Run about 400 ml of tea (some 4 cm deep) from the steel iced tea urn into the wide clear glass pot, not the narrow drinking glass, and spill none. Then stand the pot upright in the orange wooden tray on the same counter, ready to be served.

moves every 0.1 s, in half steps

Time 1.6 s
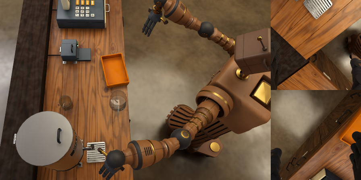C566 R556791496500600500436500423126t500425645i523574647m500574647r477574647e634762474 L504787274500600500564500577127t500576645i523426647m500426647r477426647e581755302

hold
R500496500 L502496499
R500488500e500488500 L500488500e500488500
R503474501e498482501 L500476500e502476499
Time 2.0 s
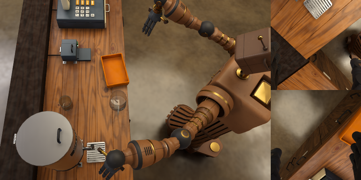C566 R556789496500600500436500423126t500425645i523574647m500574647r477574647e634760474 L504786274500600500564500577127t500576645i523426647m500426647r477426647e581754302

R503466501e498468501 L502464499e502466499
R500458500e503452498 L503456501e499460503
R500446500e505440497 L503448501e495450508
R500444500e503444498 L502446499e495450508
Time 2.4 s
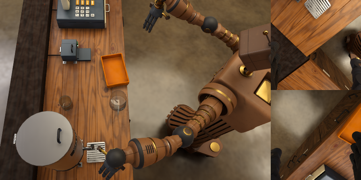C566 R556779496500600500436500423126t500425645i523574647m500574647r477574647e634750474 L504775274500600500564500577127t500576645i523426647m500426647r477426647e580745303

R500450500e502452499 L500450500e497452507
R500456500e500456500 L500456500e500456500
R498456501e500456500 L500454500e500456500
R500456500e500456500 L500454500e500456500
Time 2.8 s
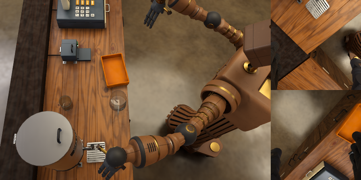C566 R556769496500600500436500423126t500425645i523574647m500574647r477574647e635740474 L504765274500600500564500577127t500576645i523426647m500426647r477426647e580734303

R500456500e500456500 L500456500e500458500
R500454500e500456500 L502456499e500456500
R500452500e500454500 L502452499e499456503
R500454500e500456500 L500456500e500456500
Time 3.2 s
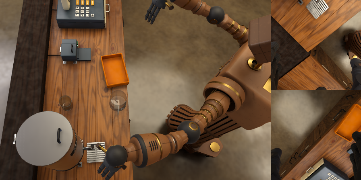C566 R556759496500600500436500423126t500425645i523574647m500574647r477574647e635730474 L504755274500600500564500577127t500576645i523426647m500426647r477426647e580724303

R500454500e500456500 L500456500e500456500
R500454500e500456500 L502454499e500456500
R500454500e500456500 L503454501e502456499
R500458500e500458500 L501458502e502458496
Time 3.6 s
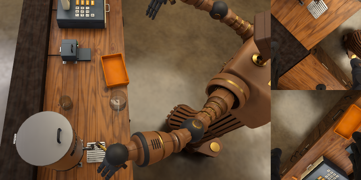C566 R556749496500600500436500423126t500425645i523574647m500574647r477574647e635720474 L504745274500600500564500577127t500576645i523426647m500426647r477426647e580714303

R500464500e497468502 L500464500e505464492
R500474500e495484503 L502474499e505472492
R500488500e497492502 L500486500e502486496
R500496500
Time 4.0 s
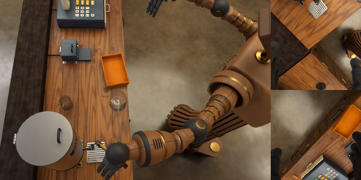C566 R556744496500600500436500423126t500425645i523574647m500574647r477574647e634715474 L504741274500600500564500577127t500576645i523426647m500426647r477426647e581708302

hold
hold
hold
R503496498
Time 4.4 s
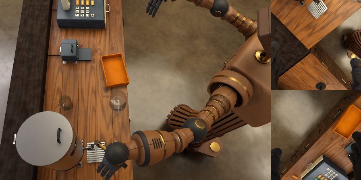C566 R556745496500600500436500423126t500425645i523574647m500574647r477574647e634715474 L504741274500600500564500577127t500576645i523426647m500426647r477426647e581708302

L501502509506496501500
L490512532513486501500
L478522559522476501500
Re500506500 L473528581529468498500
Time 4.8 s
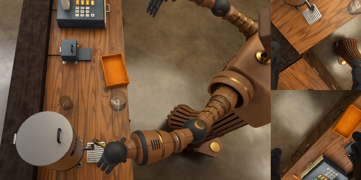C566 R556744496500600500436500423126t500425645i523574647m500574647r477574647e634714474 L501744283499599512553490584127t500576645i523426647m500426647r477426647e580709302

L474532594535464495500
L478534599538460493500
L480534600540458489500
L481538597541460486500
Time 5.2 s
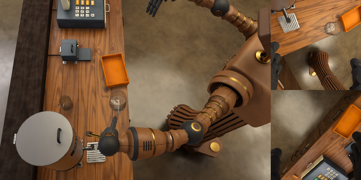C566 R556744496500600500436500423126t500425645i523574647m500574647r477574647e634714474 L496751303499594535528467590127t500576645i523426647m500426647r477426647e579714301

L478544599541462483500
L476550605543462482500
L475554606542464480500
L474558604542464480500
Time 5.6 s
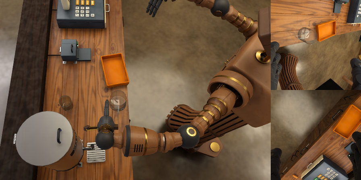C566 R556744496500600500436500423126t500425645i523574647m500574647r477574647e634714474 L491762327498579561497439579127t500576645i523426647m500426647r477426647e578723299

L474562601540464482500
L476564600541466483500
L476564596541466486500
L476562593539468487500e503566493
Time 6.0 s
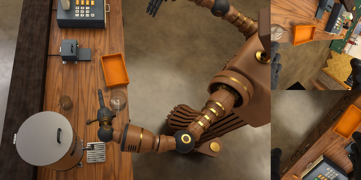C566 R556744496500600500436500423126t500425645i523574647m500574647r477574647e634714474 L486776349489558581469421553127t500576645i523426647m500426647r477426647e578738296

L475560592537466488500e502554496
L475562592537462488500
L478562592539460487500
L480556588540458489500
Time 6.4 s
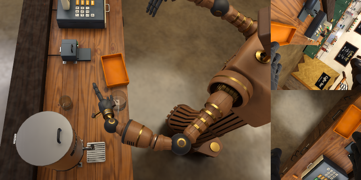C566 R556744496500600500436500423126t500425645i523574647m500574647r477574647e634715474 L480790372468533589449415513127t500576645i523426647m500426647r477426647e580754295

L482548580539456490500
L486542571536454489500
R503500501 L487536562536454489500
R501500502e503492498 L492532550535452487500
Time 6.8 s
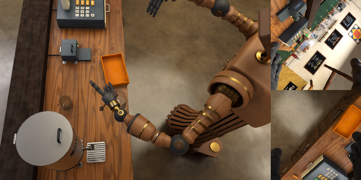C566 R557744496500600500436500423126t500425645i523574647m500574647r477574647e634715474 L477799387441513580444422471127t500576645i523426647m500426647r477426647e584775299

Re502496499 L496526538530454488500
L498518523521466492500
L499510513515476493500
Re503490498 L503510508512482493500
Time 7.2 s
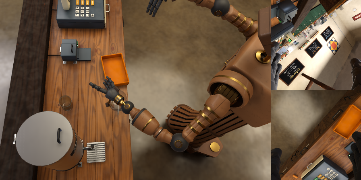C566 R556744496500600500436500423126t500425645i523574647m500574647r477574647e634714474 L476803391424507565448433447127t500576645i523426647m500426647r477426647e589788303

Re498508501 L504510510511482495500
L504508510513480494500
L507512507520470490500
L513520506525460484500
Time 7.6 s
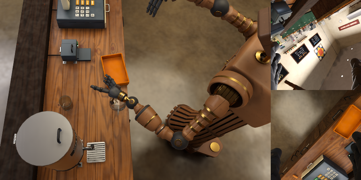C566 R556744496500600500436500423126t500425645i523574647m500574647r477574647e634715474 L476805392415505553455442433127t500576645i523426647m500426647r477426647e592796308

L522526501527454478500
R502498499 L526528496526454477500
L532530494527454476500
L538532493526454474500
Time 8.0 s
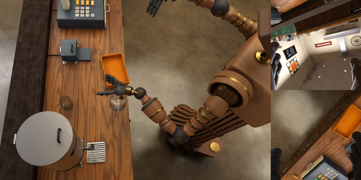C566 R556744496500600500436500423126t500425645i523574647m500574647r477574647e634715474 L482813391403515519477467408127t500576645i523426647m500426647r477426647e599809318

L547536492524456471500
L553540495526458470500
L562540496525458468500
L570540498524458466500
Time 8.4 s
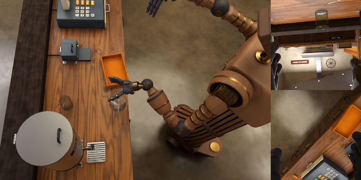C566 R556744496500600500436500423126t500425645i523574647m500574647r477574647e634715474 L495822389407537493503488401127t500576645i523426647m500426647r477426647e606819331

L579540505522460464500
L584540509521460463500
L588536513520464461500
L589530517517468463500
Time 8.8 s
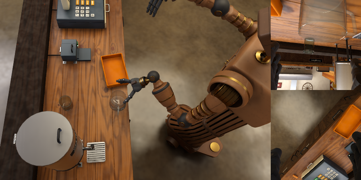C566 R556744496500600500436500423126t500425645i523574647m500574647r477574647e634714474 L514831391426563477529500404127t500576645i523426647m500426647r477426647e612826345

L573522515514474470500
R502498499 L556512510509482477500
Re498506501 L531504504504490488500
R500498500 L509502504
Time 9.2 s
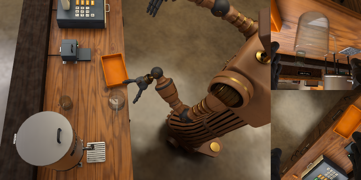C566 R556744496500600500436500423126t500425645i523574647m500574647r477574647e634715474 L525834392438574473540501408127t500576645i523426647m500426647r477426647e616827353

hold
hold
hold
L482504505
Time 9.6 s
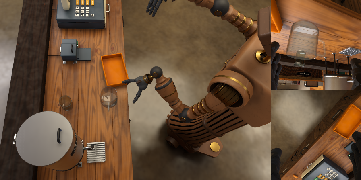C566 R556744496500600500436500423126t500425645i523574647m500574647r477574647e634715474 L524834393438574473540500408127t500576645i523426647m500426647r477426647e616827354

R503498498 L461510510500498500500
R501500497 L442516513500494500500
L425522517500494500500
R498502501e502496499 L415534509500496500500
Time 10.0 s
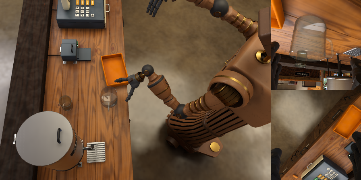C566 R556744496500600500436500423126t500425645i523574647m500574647r477574647e634716475 L510839396440574471544500410127t500576645i523426647m500426647r477426647e608825359

Re503490498 L417546496500498500500
L432550482
L445548473
L462540477503500501500
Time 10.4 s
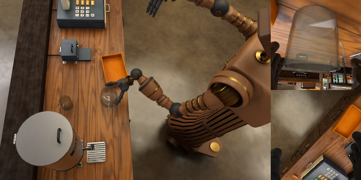C566 R556744496500600500436500423126t500425645i523574647m500574647r477574647e634715474 L496848393440574470545499410127t500576645i523426647m500426647r477426647e599821359

L473528484
L486514492
hold
hold
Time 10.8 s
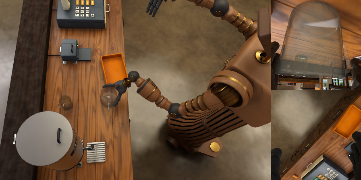C566 R556744496500600500436500423126t500425645i523574647m500574647r477574647e634715474 L493852391440574470545500411127t500576645i523426647m500426647r477426647e597820358

hold
hold
hold
Lt500495500i500505500r500505500
hold
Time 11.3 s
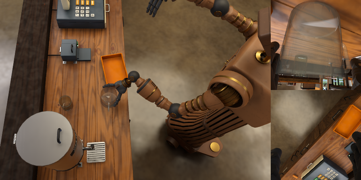C566 R556744496500600500436500423126t500425645i523574647m500574647r477574647e634715474 L493852391440574470545500410127t500575645i523427647m500426646r477427647e597820358

Lt500495500i500505500r500505500
Lt500496500i500504500r500499500
Lt500497500i500505500r500499500
Lt500497500
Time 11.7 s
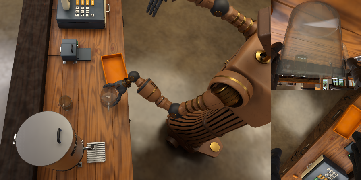C566 R556744496500600500436500423126t500425645i523574647m500574647r477574647e634715474 L493852391440574470545500410126t500569645i523433647m500426646r477429646e597820358

Lt500498500i500499500
Lt500498499
R502498499 Lt500498499
L502498499t500498500
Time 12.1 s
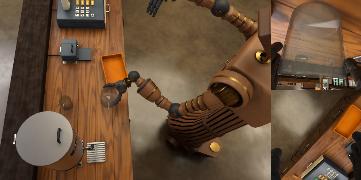C566 R556744496500600500436500423126t500425645i523574647m500574647r477574647e634715474 L493852391440574471544500410122t500565645i523432647m500426646r477429646e597820358

R502498499 Lt500498500
R500500500
hold
Lt500499500
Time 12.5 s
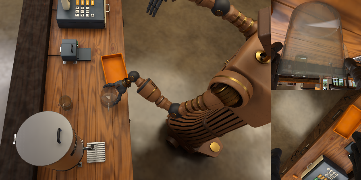C566 R556744496500600500436500423126t500425645i523574647m500574647r477574647e635714474 L493852391440574470545500411121t500564645i523432647m500426646r477429646e597820358

R502498499 L502498499
hold
Re497514502 Lt500497502i500504501m500504502r500505502
Lt500501500i500503500m500504500r500504500
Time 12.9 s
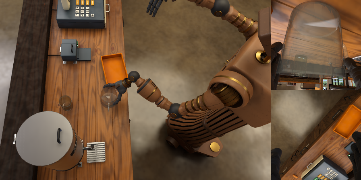C566 R556744496500600500436500423126t500425645i523574647m500574647r477574647e634715474 L493852391440574470545500411120t500563645i523432647m500426647r477430647e597820358

Lt500499500i500505500m500505500r500505500
L500500500t500501499m500498499r500499499
Li500505500
R502498499 Lt500500499i500499500
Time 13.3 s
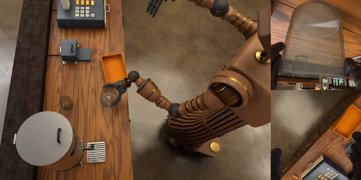C566 R556744496500600500436500423126t500425645i523574647m500574647r477574647e634715474 L493852391440574471545500410119t500563645i523437646m500427646r477431646e597820358

Lt500499500
Lt500497501i500504501m500504501r500504501
Lt500484503i500512502m500511504r500512503
Lt500471502i500519502m500518505r500518504
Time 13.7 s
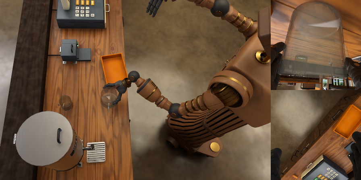C566 R556744496500600500436500423126t500425645i523574647m500574647r477574647e634715474 L493852391440574470545500410110t500560646i523437647m500432648r477434647e597820358

Lt500469500i500520502m500517504r500518503
Li500520502m500512502r500518503
L500494500t500469500i500520502
L500484500500500500500
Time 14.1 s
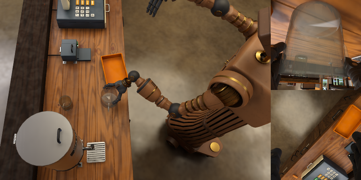C566 R556744496500600500436500423126t500425645i523574647m500574647r477574647e634715474 L493852391440574470545500411106t500559646i523438647m500435649r477434647e597820358

Re498504501 L500476500
L500472500
L503474501
hold
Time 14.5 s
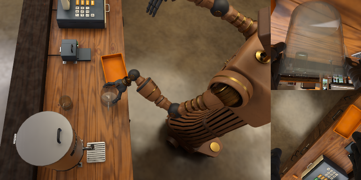C566 R556744496500600500436500423126t500425645i523574647m500574647r477574647e634715474 L493847391440574470544500410106t500559647i523438647m500435649r477434647e596819358

hold
hold
L502496499
R503498498
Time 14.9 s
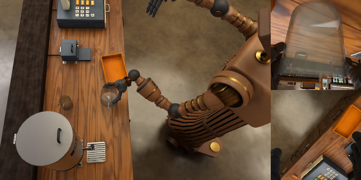C566 R556744495500600500436500423126t500425645i523574647m500574647r477574647e634715474 L493847390440574470545500411106t500559647i523438647m500435649r477434647e596819358

R503500501
R502500503e502496499 L502498503
hold
hold
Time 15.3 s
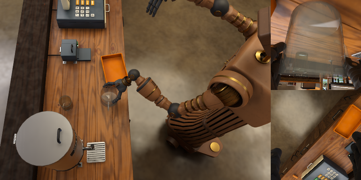C566 R556744496500600500436500423126t500425645i523574647m500574647r477574647e634715474 L493847391440574470544500410106t500559647i523438647m500435649r477434647e596819358

hold
hold
L502496496
L504494495
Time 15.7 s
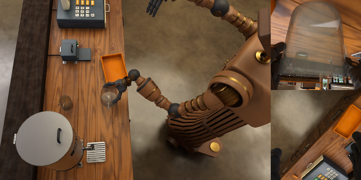C566 R556744496500600500436500423126t500425645i523574647m500574647r477574647e634715474 L493847391440574470545500410106t500559647i523438647m500435649r477434647e596819358

hold
hold
hold
L498496482
L494496461500496500500t500470499i500521502
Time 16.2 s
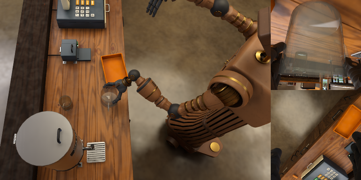C566 R556744496500600500436500423126t500425645i523574647m500574647r477574647e634715474 L493847390440575470545500410106t500559647i523438647m500435649r477434647e595819356

L490496435500494500500
L486496419500494500500
L485496405498494501500
L483496402498492501500
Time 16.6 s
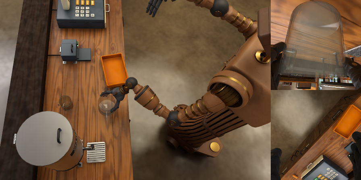C566 R556744496500600500436500423126t500425645i523574647m500574647r477574647e634715474 L489847372442574467549500413106t500559646i523438647m500435649r477434647e592815341

L486496403500492500500
L486494403500492500500
R503498501 L485496401500492500500
R500498500 L484496399500492500500
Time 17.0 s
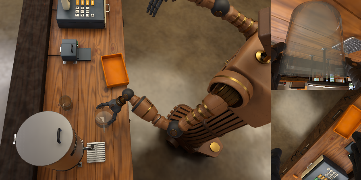C566 R556744496500600500436500423126t500425645i523574647m500574647r477574647e634715474 L486847351444574464554500416106t500559646i523438647m500435649r477434647e590806324

L482496400500492500500
L483496402500492500500
L486496403500492500500
L486496403498492501500
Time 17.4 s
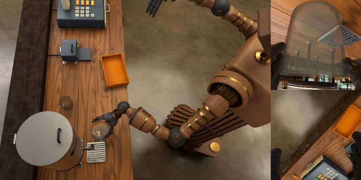C566 R556744496500600500436500423126t500425645i523574647m500574647r477574647e634713474 L481847328446575461559500419106t500559646i523438647m500435649r477434647e588794310

Re497514502 L484496404498494501500
L483496406500494500500
L484496411500492500500
L489498422
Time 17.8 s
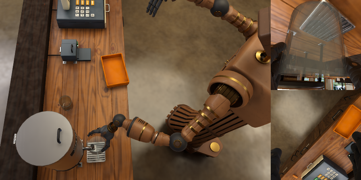C566 R556744496500600500436500423126t500425645i523574647m500574647r477574647e634715474 L477847307448575458563500423106t500559646i523438647m500435649r477434647e587785303

L493506448498496501500
L497514473
R503500501 L500510493
L501500502500500500500
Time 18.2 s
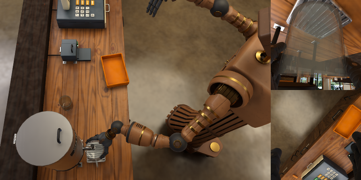C566 R556744496500600500436500423126t500425645i523574647m500574647r477574647e634716475 L476849300449574457565500424106t500559646i523438647m500435649r477434647e586785303

hold
Li500522502
L502500499t500478501i500517502m500508502r500513502
Lt500492501i500506501m500503501r500504501
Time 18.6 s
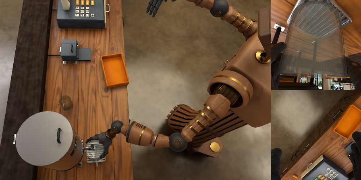C566 R556744496500600500436500423126t500425645i523574647m500574647r477574647e634716475 L476849300449574457565500424107t500559646i523438647m500435649r477434647e586785303

Lt500501500i500499500m500499500r500499500
Lt500502500i500498500m500498500r500498500
Lt500503500i500497500m500498500r500497500
Lt500503500i500496500r500496500
Lt500511500i500493500m500496499r500495500
Li500493500m500495498
Lt500510499i500494500m500495498r500498500
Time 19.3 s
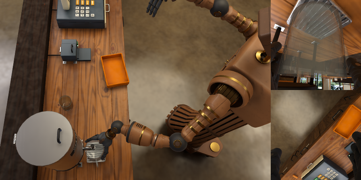C566 R556744496500600500436500423126t500425645i523574647m500574647r477574647e634716474 L476849300449574457565500424123t500570646i523429646m500430648r477427647e586785303

hold
hold
hold
hold
hold
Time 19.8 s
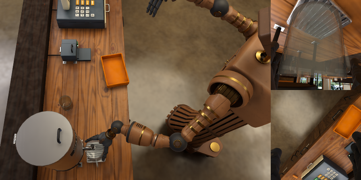C566 R556744496500600500436500423126t500425645i523574647m500574647r477574647e634716474 L476849300449574457565500424127t500575645i523426646m500427647r477426647e586785303

L503498501
L511492510
L521484518
R503498498 L534474524
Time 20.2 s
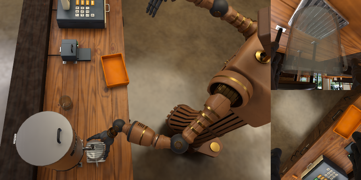C566 R556744496500600500437500423126t500425645i523574647m500574647r477574647e634716474 L479847302449574456565500424127t500575645i523426646m500427647r477426647e587782301

L542468533
L541470538
R500500504 L535474537
L521484522
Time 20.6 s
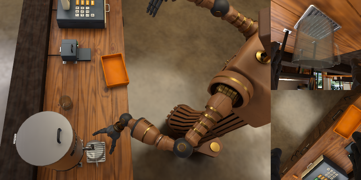C566 R556744496500600500436500423126t500425645i523574647m500574647r477574647e634715474 L488841310448574457564500423127t500575645i523426646m500427647r477426647e588771294

hold
hold
hold
L500480496497492502500t500496500i500505500m500504500r500504500
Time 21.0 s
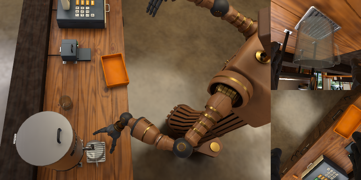C566 R556744496500600500436500423126t500425645i523574647m500574647r477574647e634715475 L488841310449574456565500424127t500575645i523426646m500427647r477426647e587770294

L493458497492484505500t500488500i500512500m500512500r500512500
L486438500488476507500i500512500m500512500
L480424498485470510500t500490499i500511499m500511499r500510499
L477412498481466512500t500493500i500511500m500511500r500510500
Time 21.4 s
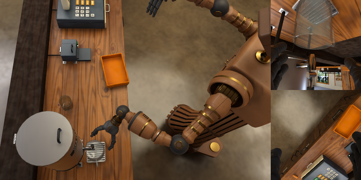C566 R556744496500600500436500423126t500425645i523574647m500574647r477574647e634715474 L484826309455566440579498438104t500563645i523441647m500441647r477440647e585776299

L476406496481462515500t500494500i500512500m500512500r500511500
L477410498481464515500t500494500i500513500m500512500r500512500
L482420497481468512500t500493500i500512500m500512500r500511500
L487436499484474508500t500492499i500511500m500510500r500511500
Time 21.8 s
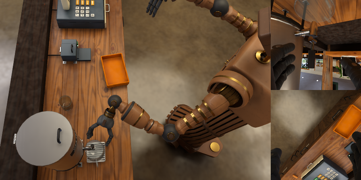C566 R556744496500600500436500423126t500425645i523574647m500574647r477574647e634716474 L480807308467554423592499461084t500556646i523455647m500455647r477454647e577786316

L490454499487482506500t500491499i500505500m500505500r500504500
L496476500493490504500t500490500i500504500m500504500r500505500
Lt500490500
L501498497t500499500i500502500r500502500
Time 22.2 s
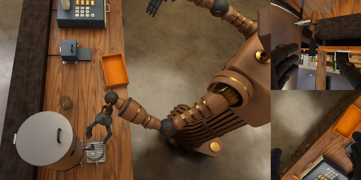C566 R556744496500600500436500423126t500425645i523574647m500574647r477574647e634716474 L479803308472550418594500467069t500546645i523460647m500460647r477459647e574788323

Lt500489499i500508499m500508499r500507499
R502498499 Lt500496500i500501500m500501500r500501500
L503498501t500496500i500499500m500499500
R502498499 L495500489t500499500
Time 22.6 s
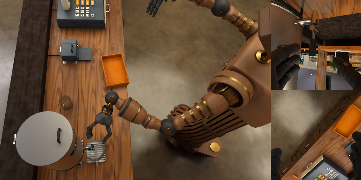C566 R556744496500600500436500423126t500425645i523574647m500574647r477574647e634714474 L479803308471550418594500467062t500542645i523462646m500462646r477461647e574788323

L482502471r500499500
L480502458
R499500498 L494500449
L506500446
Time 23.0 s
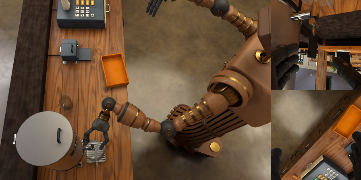C566 R556745496500600500436500423126t500425645i523574647m500574647r477574647e634714474 L476803298472550418594500467063t500541645i523461646m500461646r477461647e573785320

Re503490498 L509498447
Re498506501 L514496463
L525496487
R499502503 L530498502
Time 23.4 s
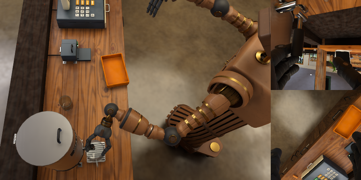C566 R556744496500600500436500423126t500425645i523574647m500574647r477574647e634715474 L480803292471550418594500467063t500541645i523456647m500461646r477461647e577780310

L534500505500500500500
L540502508i500508500
L544506510i500514500
L542512511i500518499
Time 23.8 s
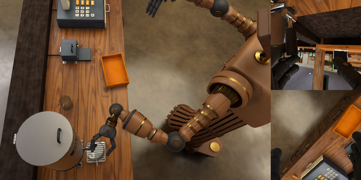C566 R556745496500600500436500423126t500425645i523574647m500574647r477574647e634715474 L485803292471549418595502467063t500541645i523448647m500461646r477461647e580773302

L537516510i500520499
L529520508i500522498
R498500501 L521520508i500523498
L516516506i500523497
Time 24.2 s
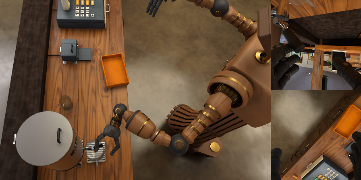C566 R556744496500600500436500423126t500425645i523574647m500574647r477574647e634715474 L491806293470549418594502467063t500541645i523456647m500461646r477461647e582768297

Li500521497
Li500521497
hold
Li500522497
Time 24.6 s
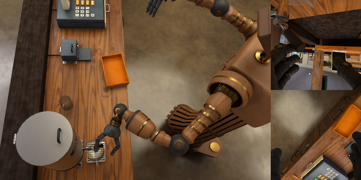C566 R556744496500600500436500423126t500425645i523574647m500574647r477574647e634715474 L491806293471549418595502467063t500541645i523457647m500461646r477461647e582767297

Li500522496
R504496500 L510506501i500523496
Re500502500 L510506501
R506498501 L508506505i500524496
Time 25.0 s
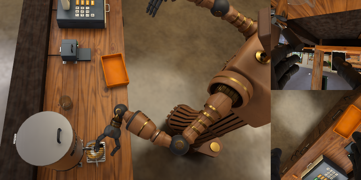C566 R556744496500600500436500423126t500425645i523574647m500574647r477574647e634715474 L491806292470549418595502467063t500541645i523458646m500461646r477461647e582767297

R504500502e498504501 L502502511t500508500i500515498m500492500r500492500
Re502494499 L495492518t500516500i500505501m500483500r500484500
L491488531t500522500i500495502m500479500r500476500
L493490549t500528500i500475504m500474500r500473500
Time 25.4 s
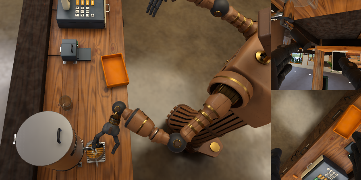C566 R556744496500600500436500423126t500425645i523574647m500574647r477574647e634715474 L490805297471550418594501467096t500557646i523459648m500443647r477442647e581774301

L497498554501502497500t500522499i500473502m500483500r500484500
L501510549503502498500t500515499i500477499m500491500r500490499
L508524535508502497500t500506499i500484496m500494499r500496499
L517536520513502494500m500496500
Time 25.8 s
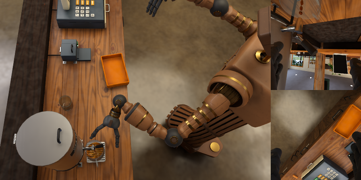C566 R556744496500600500436500423126t500425645i523574647m500574647r477574647e634715474 L490808307471554421594500466127t500575645i523430648m500428647r477427647e580782308

L524544511516502492500
L524544508519502493500
L524544511520502494500
L524546511519502493500
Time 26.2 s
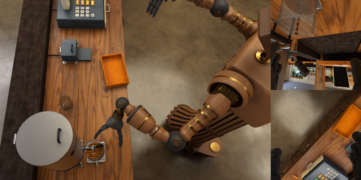C566 R556744496500600500436500423126t500425645i523574647m500574647r477574647e634716475 L495819310473566430593500464127t500575645i523427647m500426647r477427646e582779304

R500500500 L523544509517502494500
L521540510517502494500
Re508480495 L516530506513500494500
L507514500508500497500
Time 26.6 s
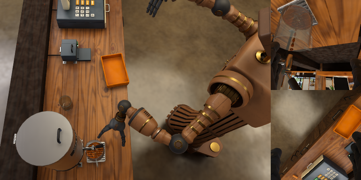C566 R556744496500600500436500423126t500425645i523574647m500574647r477574647e635713474 L499827312475574437593500463127t500576645i523427647m500426647r477427646e584776300

hold
hold
hold
hold
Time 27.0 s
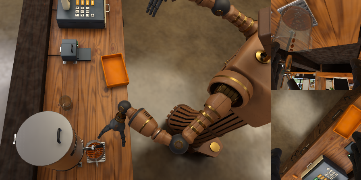C566 R556744496500600500436500423126t500425645i523574647m500574647r477574647e634713474 L499827311475574438593500463127t500576645i523427647m500426647r477427646e584774299

R503498501e495516503
Re495516503
hold
hold
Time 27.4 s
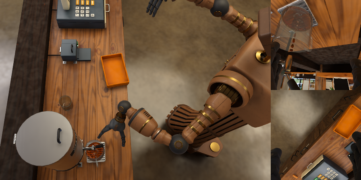C566 R556744496500600500436500423126t500425645i523574647m500574647r477574647e634715474 L499827311475574438593500463127t500576645i523427647m500426647r477427646e584774299

hold
hold
L501500502
L499500503
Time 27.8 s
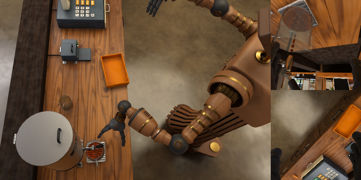C566 R556744496500600500436500423126t500425645i523574647m500574647r477574647e634715475 L499827312475574438593500463127t500576645i523427647m500426647r477427646e584775299

L500500500
hold
R502498499 L502498499
R501498502 L498498504
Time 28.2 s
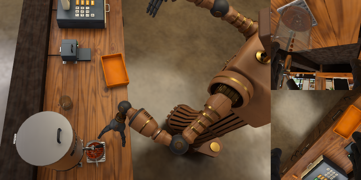C566 R556744495500600500436500423126t500425645i523574647m500574647r477574647e634716474 L499827311475574438593500463127t500576645i523427647m500426647r477427646e584775299

R500500504
hold
hold
L502500499
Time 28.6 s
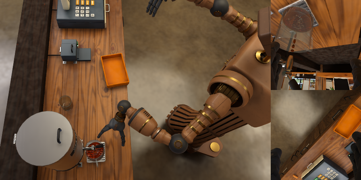C566 R556744496500600500436500423126t500425645i523574647m500574647r477574647e634715475 L499827312475574438593500463127t500576645i523427647m500426647r477427646e584776300

L503500498
L502500496
hold
hold
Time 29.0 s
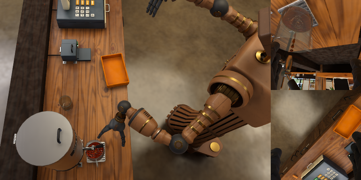C566 R556744496500600500436500423126t500425645i523574647m500574647r477574647e633716475 L499827312475574438593500463127t500576645i523427647m500426647r477427646e584776299

hold
R502498499
hold
R501498497e505482497 L502498499
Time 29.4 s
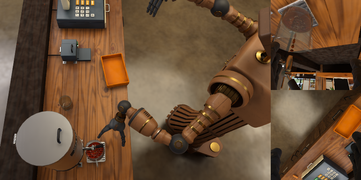C566 R557744496500600500436500423126t500425645i523574647m500574647r477574647e634715474 L499827312475574438593500463127t500576645i523427647m500426647r477427646e584775299

Re505482497
hold
hold
hold
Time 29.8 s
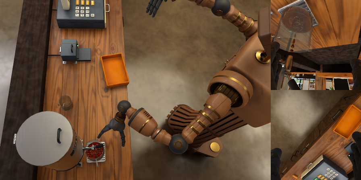C566 R556744496500600500436500423126t500425645i523574647m500574647r477574647e635713474 L499827312475574438593500463127t500576645i523427647m500426647r477427646e584775299

hold
Re495518503
hold
hold
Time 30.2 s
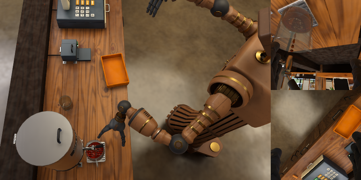C566 R556744496500600500436500423126t500425645i523574647m500574647r477574647e634715474 L499827312475574438593500463127t500576645i523427647m500426647r477427646e584775299

hold
hold
hold
hold
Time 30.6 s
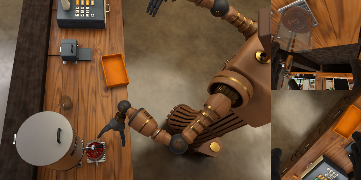C566 R556744496500600500436500423126t500425645i523574647m500574647r477574647e634715474 L499827312475574438593500463127t500576645i523427647m500426647r477427646e584775299

hold
hold
hold
hold
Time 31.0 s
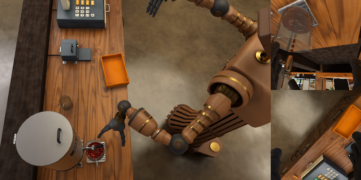C566 R556744496500600500436500423126t500425645i523574647m500574647r477574647e634715474 L499827312475574438593500463127t500576645i523427647m500426647r477427646e584775299

hold
hold
hold
hold
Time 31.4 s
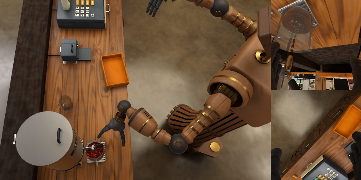C566 R556744496500600500436500423126t500425645i523574647m500574647r477574647e634715474 L499827312475574438593500463127t500576645i523427647m500426647r477427646e584775299

R502498499 L502498499
hold
hold
R500500504
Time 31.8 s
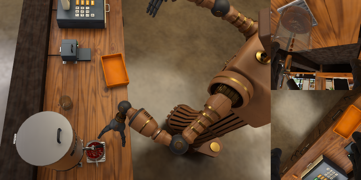C566 R556744495500600500436500423126t500425645i523574647m500574647r477574647e634714474 L499827311475574438593500463127t500576645i523427647m500426647r477427646e584775299

hold
hold
hold
hold
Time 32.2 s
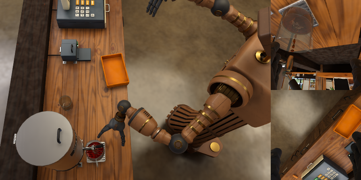C566 R556744496500600500436500423126t500425645i523574647m500574647r477574647e634714474 L499827312475574438593500463127t500576645i523427647m500426647r477427646e584776300

Re497508499
hold
hold
hold
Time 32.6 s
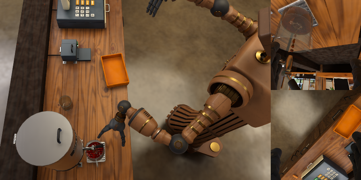C566 R556744496500600500436500423126t500425645i523574647m500574647r477574647e634715474 L499827312475574438593500463127t500576645i523427647m500426647r477427646e584775299

hold
hold
hold
hold
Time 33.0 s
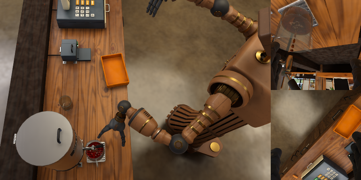C566 R556744496500600500436500423126t500425645i523574647m500574647r477574647e634715474 L499827312475574438593500463127t500576645i523427647m500426647r477427646e584775299

hold
L504498495496500500500
L515496483489498505500
L523496473481498507500
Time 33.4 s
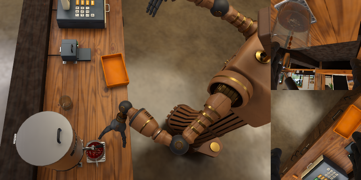C566 R556744496500600500436500423126t500425645i523574647m500574647r477574647e634715474 L500826310475571435593500464127t500576645i523427647m500426647r477427646e585774298

L527496468477498508500
L528494466477496508500
R502498499 L528494466478496509500
L522492467479498508500
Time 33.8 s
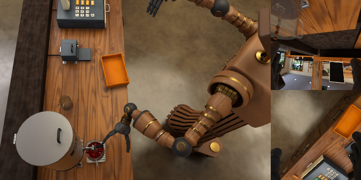C566 R557744496500600500436500423126t500425645i523574647m500574647r477574647e634715474 L506825303472557423594500465127t500576645i523427647m500426647r477427646e587771295

R499500498e505482497 L510484470484498505500
Re502496499 L495480477490498504500
L485476488
L481474496
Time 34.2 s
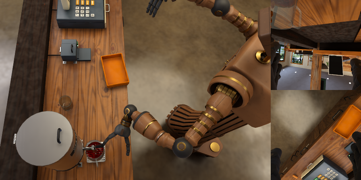C566 R556744496500600500436500423126t500425645i523574647m500574647r477574647e634714474 L506821298471550418594501466127t500576645i523427647m500426647r477427646e586766293

L477470498
Re502492499 L471464495
Re498508501 L465466494499498503500r500494498
L463472490r500491498
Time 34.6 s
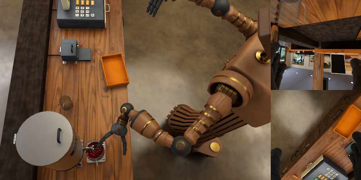C566 R557744496500600500436500423126t500425645i523574647m500574647r477574647e634714474 L500815298471550419594498465127t500576645i523427647m500426647r477435649e585768295

R499500498 L461480491r500488496
L462488493r500485495
Re498502501 L467494497r500479492
L472496497r500476491
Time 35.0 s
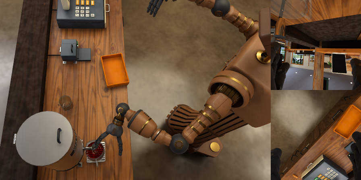C566 R557744496500600500436500423126t500425645i523574647m500574647r477574647e634715474 L494813297471550419594499466127t500576645i523427647m500424646r477440651e584775299

L480500498r500474489
Lm500502500r500471487
Lr500469486
Lm500503501r500467485
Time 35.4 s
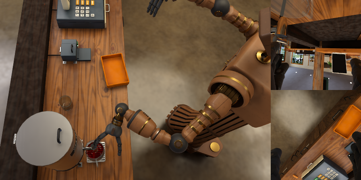C566 R557744496500600500436500423126t500425645i523574647m500574647r477574647e634715474 L493813296471550418594500466127t500575645i523427647m500423645r477438650e583777301

Lr500465484
Lm500505502r500464482
Lr500462480
Lm500507503r500461479
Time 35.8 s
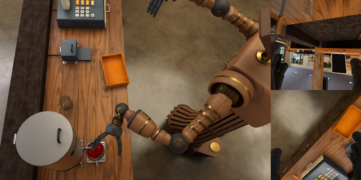C566 R557744496500600500436500423126t500425645i523574647m500574647r477574647e634715474 L494813296471550418594500467127t500575645i523427647m500422645r477437650e583777301

Lr500459478
L489500502m500508504r500458476
L503500512m500510504r500457474
L517502527502504499500r500457472
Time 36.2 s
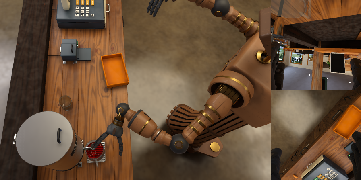C566 R557744495500600500436500423126t500425645i523574647m500574647r477574647e634715474 L496813297472550418595500468127t500575645i523427647m500427647r477428649e584776300

L515524535507516496500m500511504r500459471
R499500503 L502548541514530491500m500499500
R499502506e504488500 L483570537519538485500m500495498r500505503
Re505482497 L466578529523542483500r500522515
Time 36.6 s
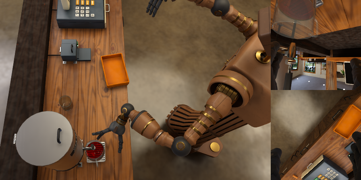C566 R556745496500600500436500423126t500425645i523574647m500574647r477574647e634714474 L494825305459561432585498447127t500576645i523427647m500428648r477402633e586770295

R502496499 L462576519523542483500r500525517
R501496494e495516503 L469570510520540487500r500515508
Re494516502 L474556507518532491500
L478542509512522493500
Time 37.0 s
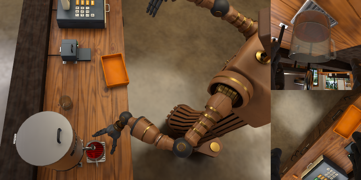C566 R556744496500600500436500423126t500425645i523574647m500574647r477574647e634715474 L488838308450572451569499428127t500575645i523427647m500426647r477426648e587770294

L486522509507512496500
Lr500496497
Lr500495497
Lr500495497
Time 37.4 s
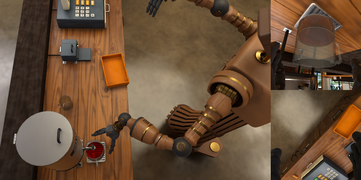C566 R556744496500600500436500423126t500425645i523574647m500574647r477574647e634715474 L486841309449574456565500424127t500576645i523427647m500426647r477428649e587772295

L501500497
L488508489
L473518479
L463524471
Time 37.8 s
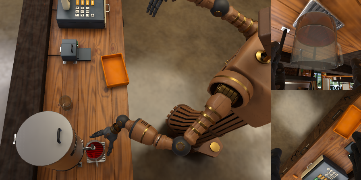C566 R556744496500600500436500423126t500425645i523574647m500574647r477574647e634715474 L482844306449574456565500424127t500576645i523427647m500426647r477428649e588777297

L457528466500502500500
L461526468
L471520476
L484510486
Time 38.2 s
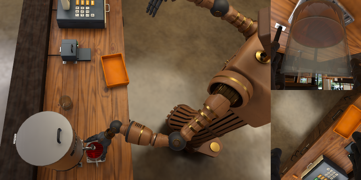C566 R556744496500600500436500423126t500425645i523574647m500574647r477574647e634715474 L474849300449575457565500424127t500576645i523427647m500426647r477427649e585786305

Lr500497497
Lr500496496
Lr500496495
Lt500496500i500503500m500504500r500501495
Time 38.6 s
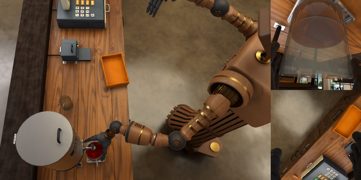C566 R556744496500600500436500423126t500425645i523574647m500574647r477574647e634715474 L474849299449574457565500424127t500575645i523427647m500426647r477426646e585786306

Lt500494500i500505500m500505500r500504498
L500498500m500505500r500507501
Lt500496500i500504500m500505500r500509502
Lt500496500i500504500m500505500r500508501
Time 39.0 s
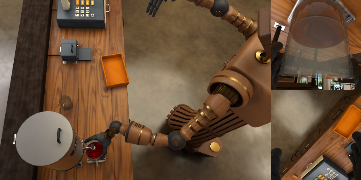C566 R556744496500600500436500423126t500425645i523574647m500574647r477574647e634715474 L474849300449574457565500424118t500569645i523433647m500434647r477434646e585786306

Li500504500m500504500r500506501
Lt500497500i500504500m500504500r500505500
Re503492498 Lt500502500i500504500m500504500r500505500
Re507484496 Li500504500m500504500r500505500
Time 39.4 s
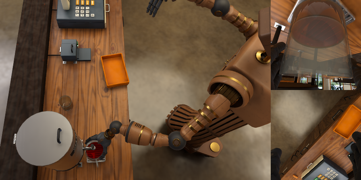C566 R556744496500600500436500423126t500425645i523574647m500574647r477574647e634714474 L474849299449574457565500424112t500568645i523438647m500438647r477440646e585786306

Lm500504500r500501500
Li500503499m500499500r500499500
Li500504499
Li500504500
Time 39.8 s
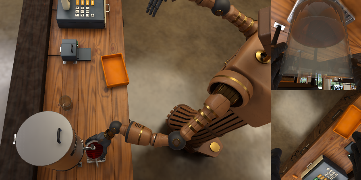C566 R556744496500600500436500423126t500425645i523574647m500574647r477574647e634713474 L474849299449574457565500424115t500570645i523441646m500438647r477439646e585786305

Lt500486502i500505501m500507501r500507501
Re498516504 L499498503t500472503i500511502m500514502r500514502
Lt500461501i500518502m500520501r500520501
Lt500465501i500520502m500520501r500519501
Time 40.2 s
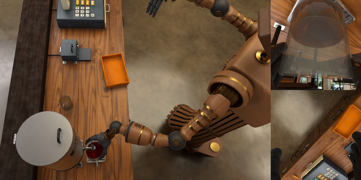C566 R556744496500600500436500423126t500425645i523574647m500574647r477574647e634715474 L474849299449574457565500424107t500563646i523441647m500440647r477441647e585786305

L500494500t500466500i500522501m500522501r500521501
L500490500
L500486500
L501482502
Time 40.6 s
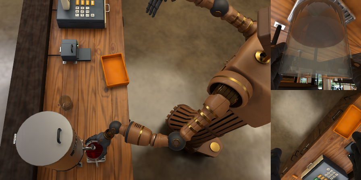C566 R556744496500600500436500423126t500425645i523574647m500574647r477574647e634715474 L474849299449575457565500424106t500563645i523441647m500440647r477441647e585785305

hold
hold
L506488501
hold
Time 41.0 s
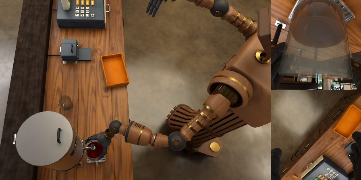C566 R556744496500600500436500423126t500425645i523574647m500574647r477574647e634715474 L474848299449574457565500424106t500563645i523441647m500440647r477441647e585785304

hold
hold
R506496498 L504492500
L504490502
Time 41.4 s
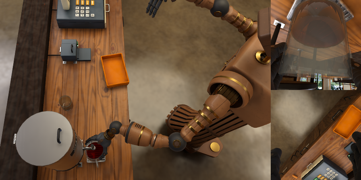C566 R556744495500600500436500423126t500425645i523574647m500574647r477574647e634715474 L474847299449574457565500424106t500563645i523441647m500440647r477441647e585784304

R505498504 L503490508
R504500507 L501490509
hold
hold
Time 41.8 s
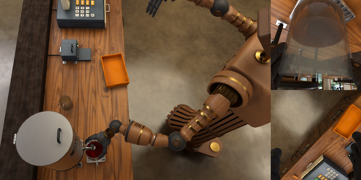C566 R556744496500600500436500423126t500425645i523574647m500574647r477574647e634715474 L474847300449574457565500424106t500563645i523441647m500440647r477441647e585784304

hold
R505496497 L509494514
R503498498 L510494531500502500500
L513494554500504500500
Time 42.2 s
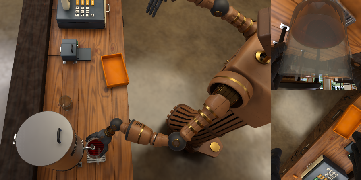C566 R556744495500600500436500423126t500425645i523574647m500574647r477574647e634715474 L475847304449575457564500423106t500563645i523441647m500440647r477441647e585785305

L513490570500504500500
L513484584500504500500
L514476593499506503500
L516468596499506503500
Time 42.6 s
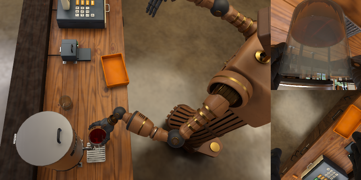C566 R556744496500600500436500423126t500425645i523574647m500574647r477574647e634714474 L477844323447574459561500421106t500563645i523441647m500440647r477441647e586791309

L518462595500506500500
L518458595500506500500
L516460596500506500500
L517468598500506500500
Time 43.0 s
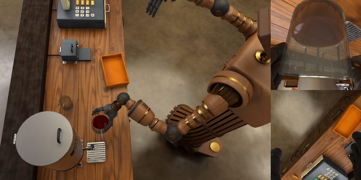C566 R556744496500600500436500423126t500425645i523574647m500574647r477574647e634714474 L481837344445574462557500418106t500563645i523441647m500440647r477441647e585798319

L516478601500506500500
L519488601500506500500
L519492601501506502500
R504498500 L518494600500506500500
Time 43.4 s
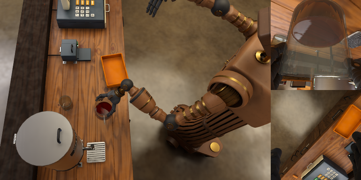C566 R556744496500600500436500423126t500425645i523574647m500574647r477574647e634714474 L484836364444575464554500416106t500563645i523441647m500440647r477441647e586808336

L516494601500506500500
R503498501 L516494601501506502500
L519494601499506503500
L519492601498506501500
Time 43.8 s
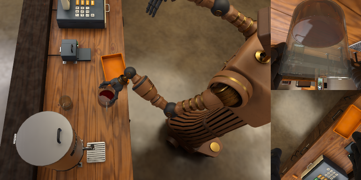C566 R556744496500600500436500423126t500425645i523574647m500574647r477574647e634714474 L487836389442574467549500413106t500563645i523441647m500440647r477441647e588814357

Re497512502 L520494603500508500500
L518494603501508502500
L518494603501506502500
L518492603500506500500
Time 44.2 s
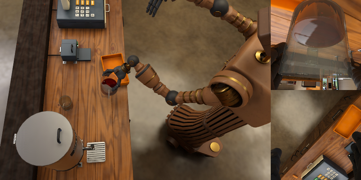C566 R556744496500600500436500423126t500425645i523574647m500574647r477574647e634716474 L490836412440574470545500411106t500563645i523441647m500440647r477441647e592814377

L519494601500506500500
L518494600501506502500
L518492600501508502500
L519492597500508500500
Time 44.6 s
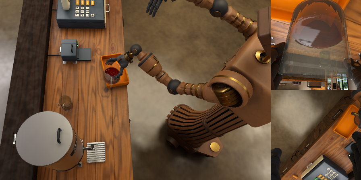C566 R556744496500600500436500423126t500425645i523574647m500574647r477574647e634716475 L493836431439574472541500409106t500563645i523441647m500440647r477441647e594810395

L518494595500506500500
L516494585501506502500
L514494571
L512500552500504500500
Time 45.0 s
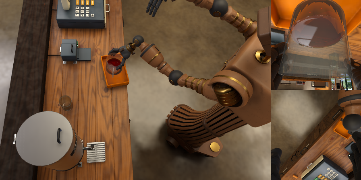C566 R556745496500600500436500423126t500425645i523574647m500574647r477574647e634716475 L496836452438574475538500407106t500563645i523441647m500440647r477441647e596803407

L510504534
L508502516
hold
hold
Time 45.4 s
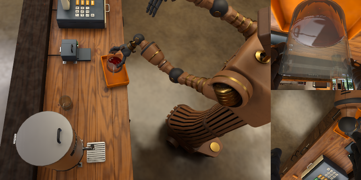C566 R556744496500600500436500423126t500425645i523574647m500574647r477574647e634716475 L497837455438574475537500407106t500563645i523441647m500440647r477441647e596800410

hold
hold
L503494498
L502496496
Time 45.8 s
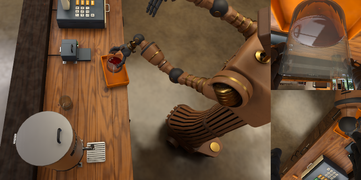C566 R556744496500600500436500423126t500425645i523574647m500574647r477574647e634716475 L497837455438574475537500407106t500563645i523441647m500440647r477441647e596800410

hold
hold
hold
L505508504i500521501m500523501
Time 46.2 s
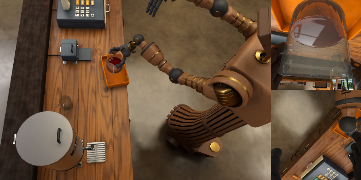C566 R556744496500600500436500423126t500425645i523574647m500574647r477574647e634716475 L497838455438574475537500407106t500563645i523441647m500440647r477441647e596800410

L505526508
L504540507
L502544503
L503538501
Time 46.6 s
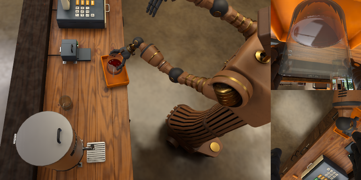C566 R556744496500600500436500423126t500425645i523574647m500574647r477574647e634716475 L497847456438574475537500407106t500563645i523441647m500440647r477441647e595800411

L503524498
L503508498
L504498500
hold
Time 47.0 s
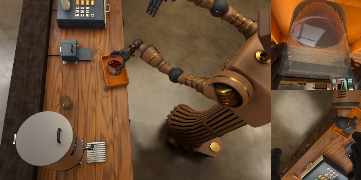C566 R556744496500600500436500423126t500425645i523574647m500574647r477574647e634716475 L497851456437574476537500407106t500563645i523441647m500440647r477441647e595799410

hold
L502500499t500475502i500515501m500517501r500516501
Lt500492502i500505501m500506501r500505501
R502498499 Lt500501500i500499500m500499500r500499500
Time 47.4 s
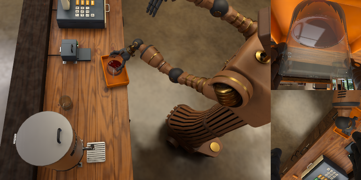C566 R556744496500600500436500423126t500425645i523574647m500574647r477574647e634716475 L497851456437574476537501407108t500564645i523440647m500439647r477441647e595800410

L503500501t500502500i500498500m500498500r500498500
Lt500502500i500497500m500497500r500497500
Lt500503500i500496500m500496500r500496500
Lt500511500i500488500m500493501r500487500
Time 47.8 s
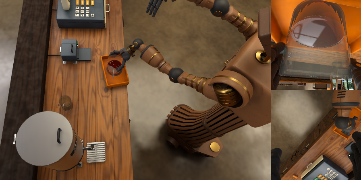C566 R556744496500600500436500423126t500425645i523574647m500574647r477574647e634715474 L497851456438574476537500407116t500568645i523436647m500435647r477436647e595799411

Lt500511500m500493501r500489500
Lt500507500m500493500
Lt500501500i500498500
hold
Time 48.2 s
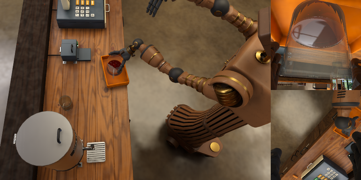C566 R556744496500600500436500423126t500425645i523574647m500574647r477574647e634715474 L497851456438574475537500407127t500576645i523426646m500426647r477426646e595799411

hold
hold
hold
L503496501
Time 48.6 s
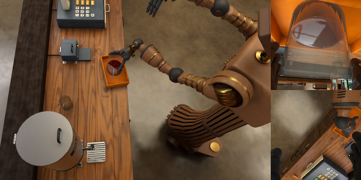C566 R556744496500600500436500423126t500425645i523574647m500574647r477574647e634715474 L497851456438574475537500407127t500575645i523426646m500426647r477426646e595799411

L515484505
L530470510
R505496497 L547452515
L558442520
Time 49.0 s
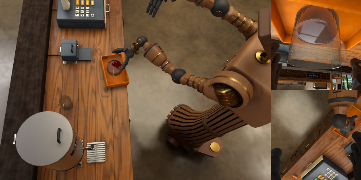C566 R556744495500600500436500423126t500425645i523574647m500574647r477574647e634714474 L505843458438574476536500407127t500575645i523426646m500426647r477426646e600803411

L559440526500500500500
R500500504 L555444527
L543456520
L530470510
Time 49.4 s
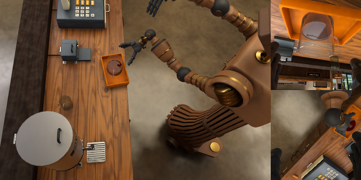C566 R556744496500600500436500423126t500425645i523574647m500574647r477574647e634715474 L515833463437574476536500407127t500575645i523426646m500426647r477426646e609804415

L515484502
R500498496
hold
hold
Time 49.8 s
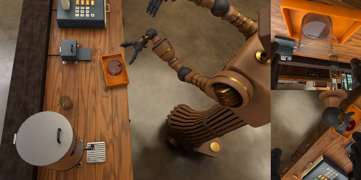C566 R556744496500600500436500423126t500425645i523574647m500574647r477574647e634715474 L517831463438574476536500407127t500575645i523426646m500426647r477426646e611805416

hold
hold
L500500500
hold
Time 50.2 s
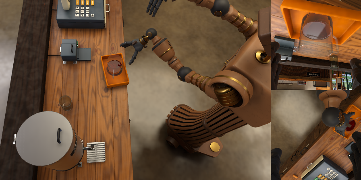C566 R556744496500600500436500423126t500425645i523574647m500574647r477574647e634715474 L517831464438574476536500407127t500575645i523426646m500426647r477426646e611804416

hold
hold
L500500500
hold
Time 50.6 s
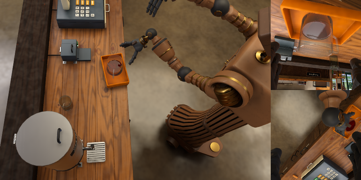C566 R556744496500600500436500423126t500425645i523574647m500574647r477574647e634714474 L517832464438574476536500407127t500575645i523426646m500426647r477426646e611804416

hold
hold
hold
hold
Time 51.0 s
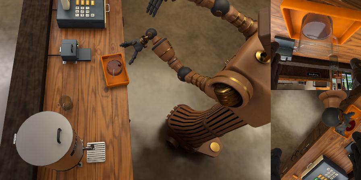C566 R556744496500600500436500423126t500425645i523574647m500574647r477574647e634714474 L517832464438574476536500407127t500575645i523426646m500426647r477426646e611804416

hold
hold
R502500499 L502498499
hold
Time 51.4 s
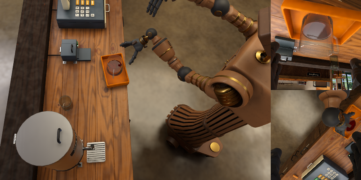C566 R556744496500600500436500423126t500425645i523574647m500574647r477574647e634714474 L517831464438574476536500407127t500575645i523426646m500426647r477426646e611804416

R501498497
Re503488498 L499500498
hold
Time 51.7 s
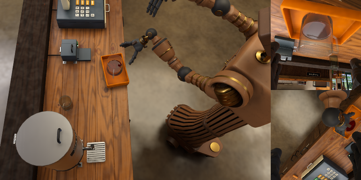C566 R556744496500600500436500423126t500425645i523574647m500574647r477574647e635713474 L517831464438574476536500407127t500575645i523426646m500426647r477426646e611804416

hold
hold
hold
Re496516505
hold
hold
R500498500
hold
hold
hold
hold
R500500500
hold
hold
hold
hold
hold
hold
hold
hold
hold
hold
hold
R502498499
Re500504500
R503498501
hold
hold
R500500500
L501498497
Re502494499
R501498497 L501498494
L501500497
L500500500
hold
hold
hold
hold
hold
hold
hold
hold
hold
hold
R503498498 L502498499
R499500498e503492498 L499500498
Re501496497
L499500498
hold
hold
hold
Re497510502 L503498501
hold
hold
R500498500
hold
hold
hold
hold
hold
hold
hold
hold
hold
hold
hold
hold
hold
hold
hold
hold
hold
hold
hold
hold
L502498499
R503498498
hold
R499500503
R499500503
hold
hold
R501498494
hold
hold
R501500502
hold
hold
hold
hold
hold
hold
hold
hold
hold
hold
hold
hold
hold
R502498499
hold
R502498499 L502498499
R499500498 L499500498
L497500499
R499500498
hold
Re503488498 L502498499
Re498504501 L503498501
hold
hold
L500500500
R500498500
hold
R502498499
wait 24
R502498499 L502498499
done
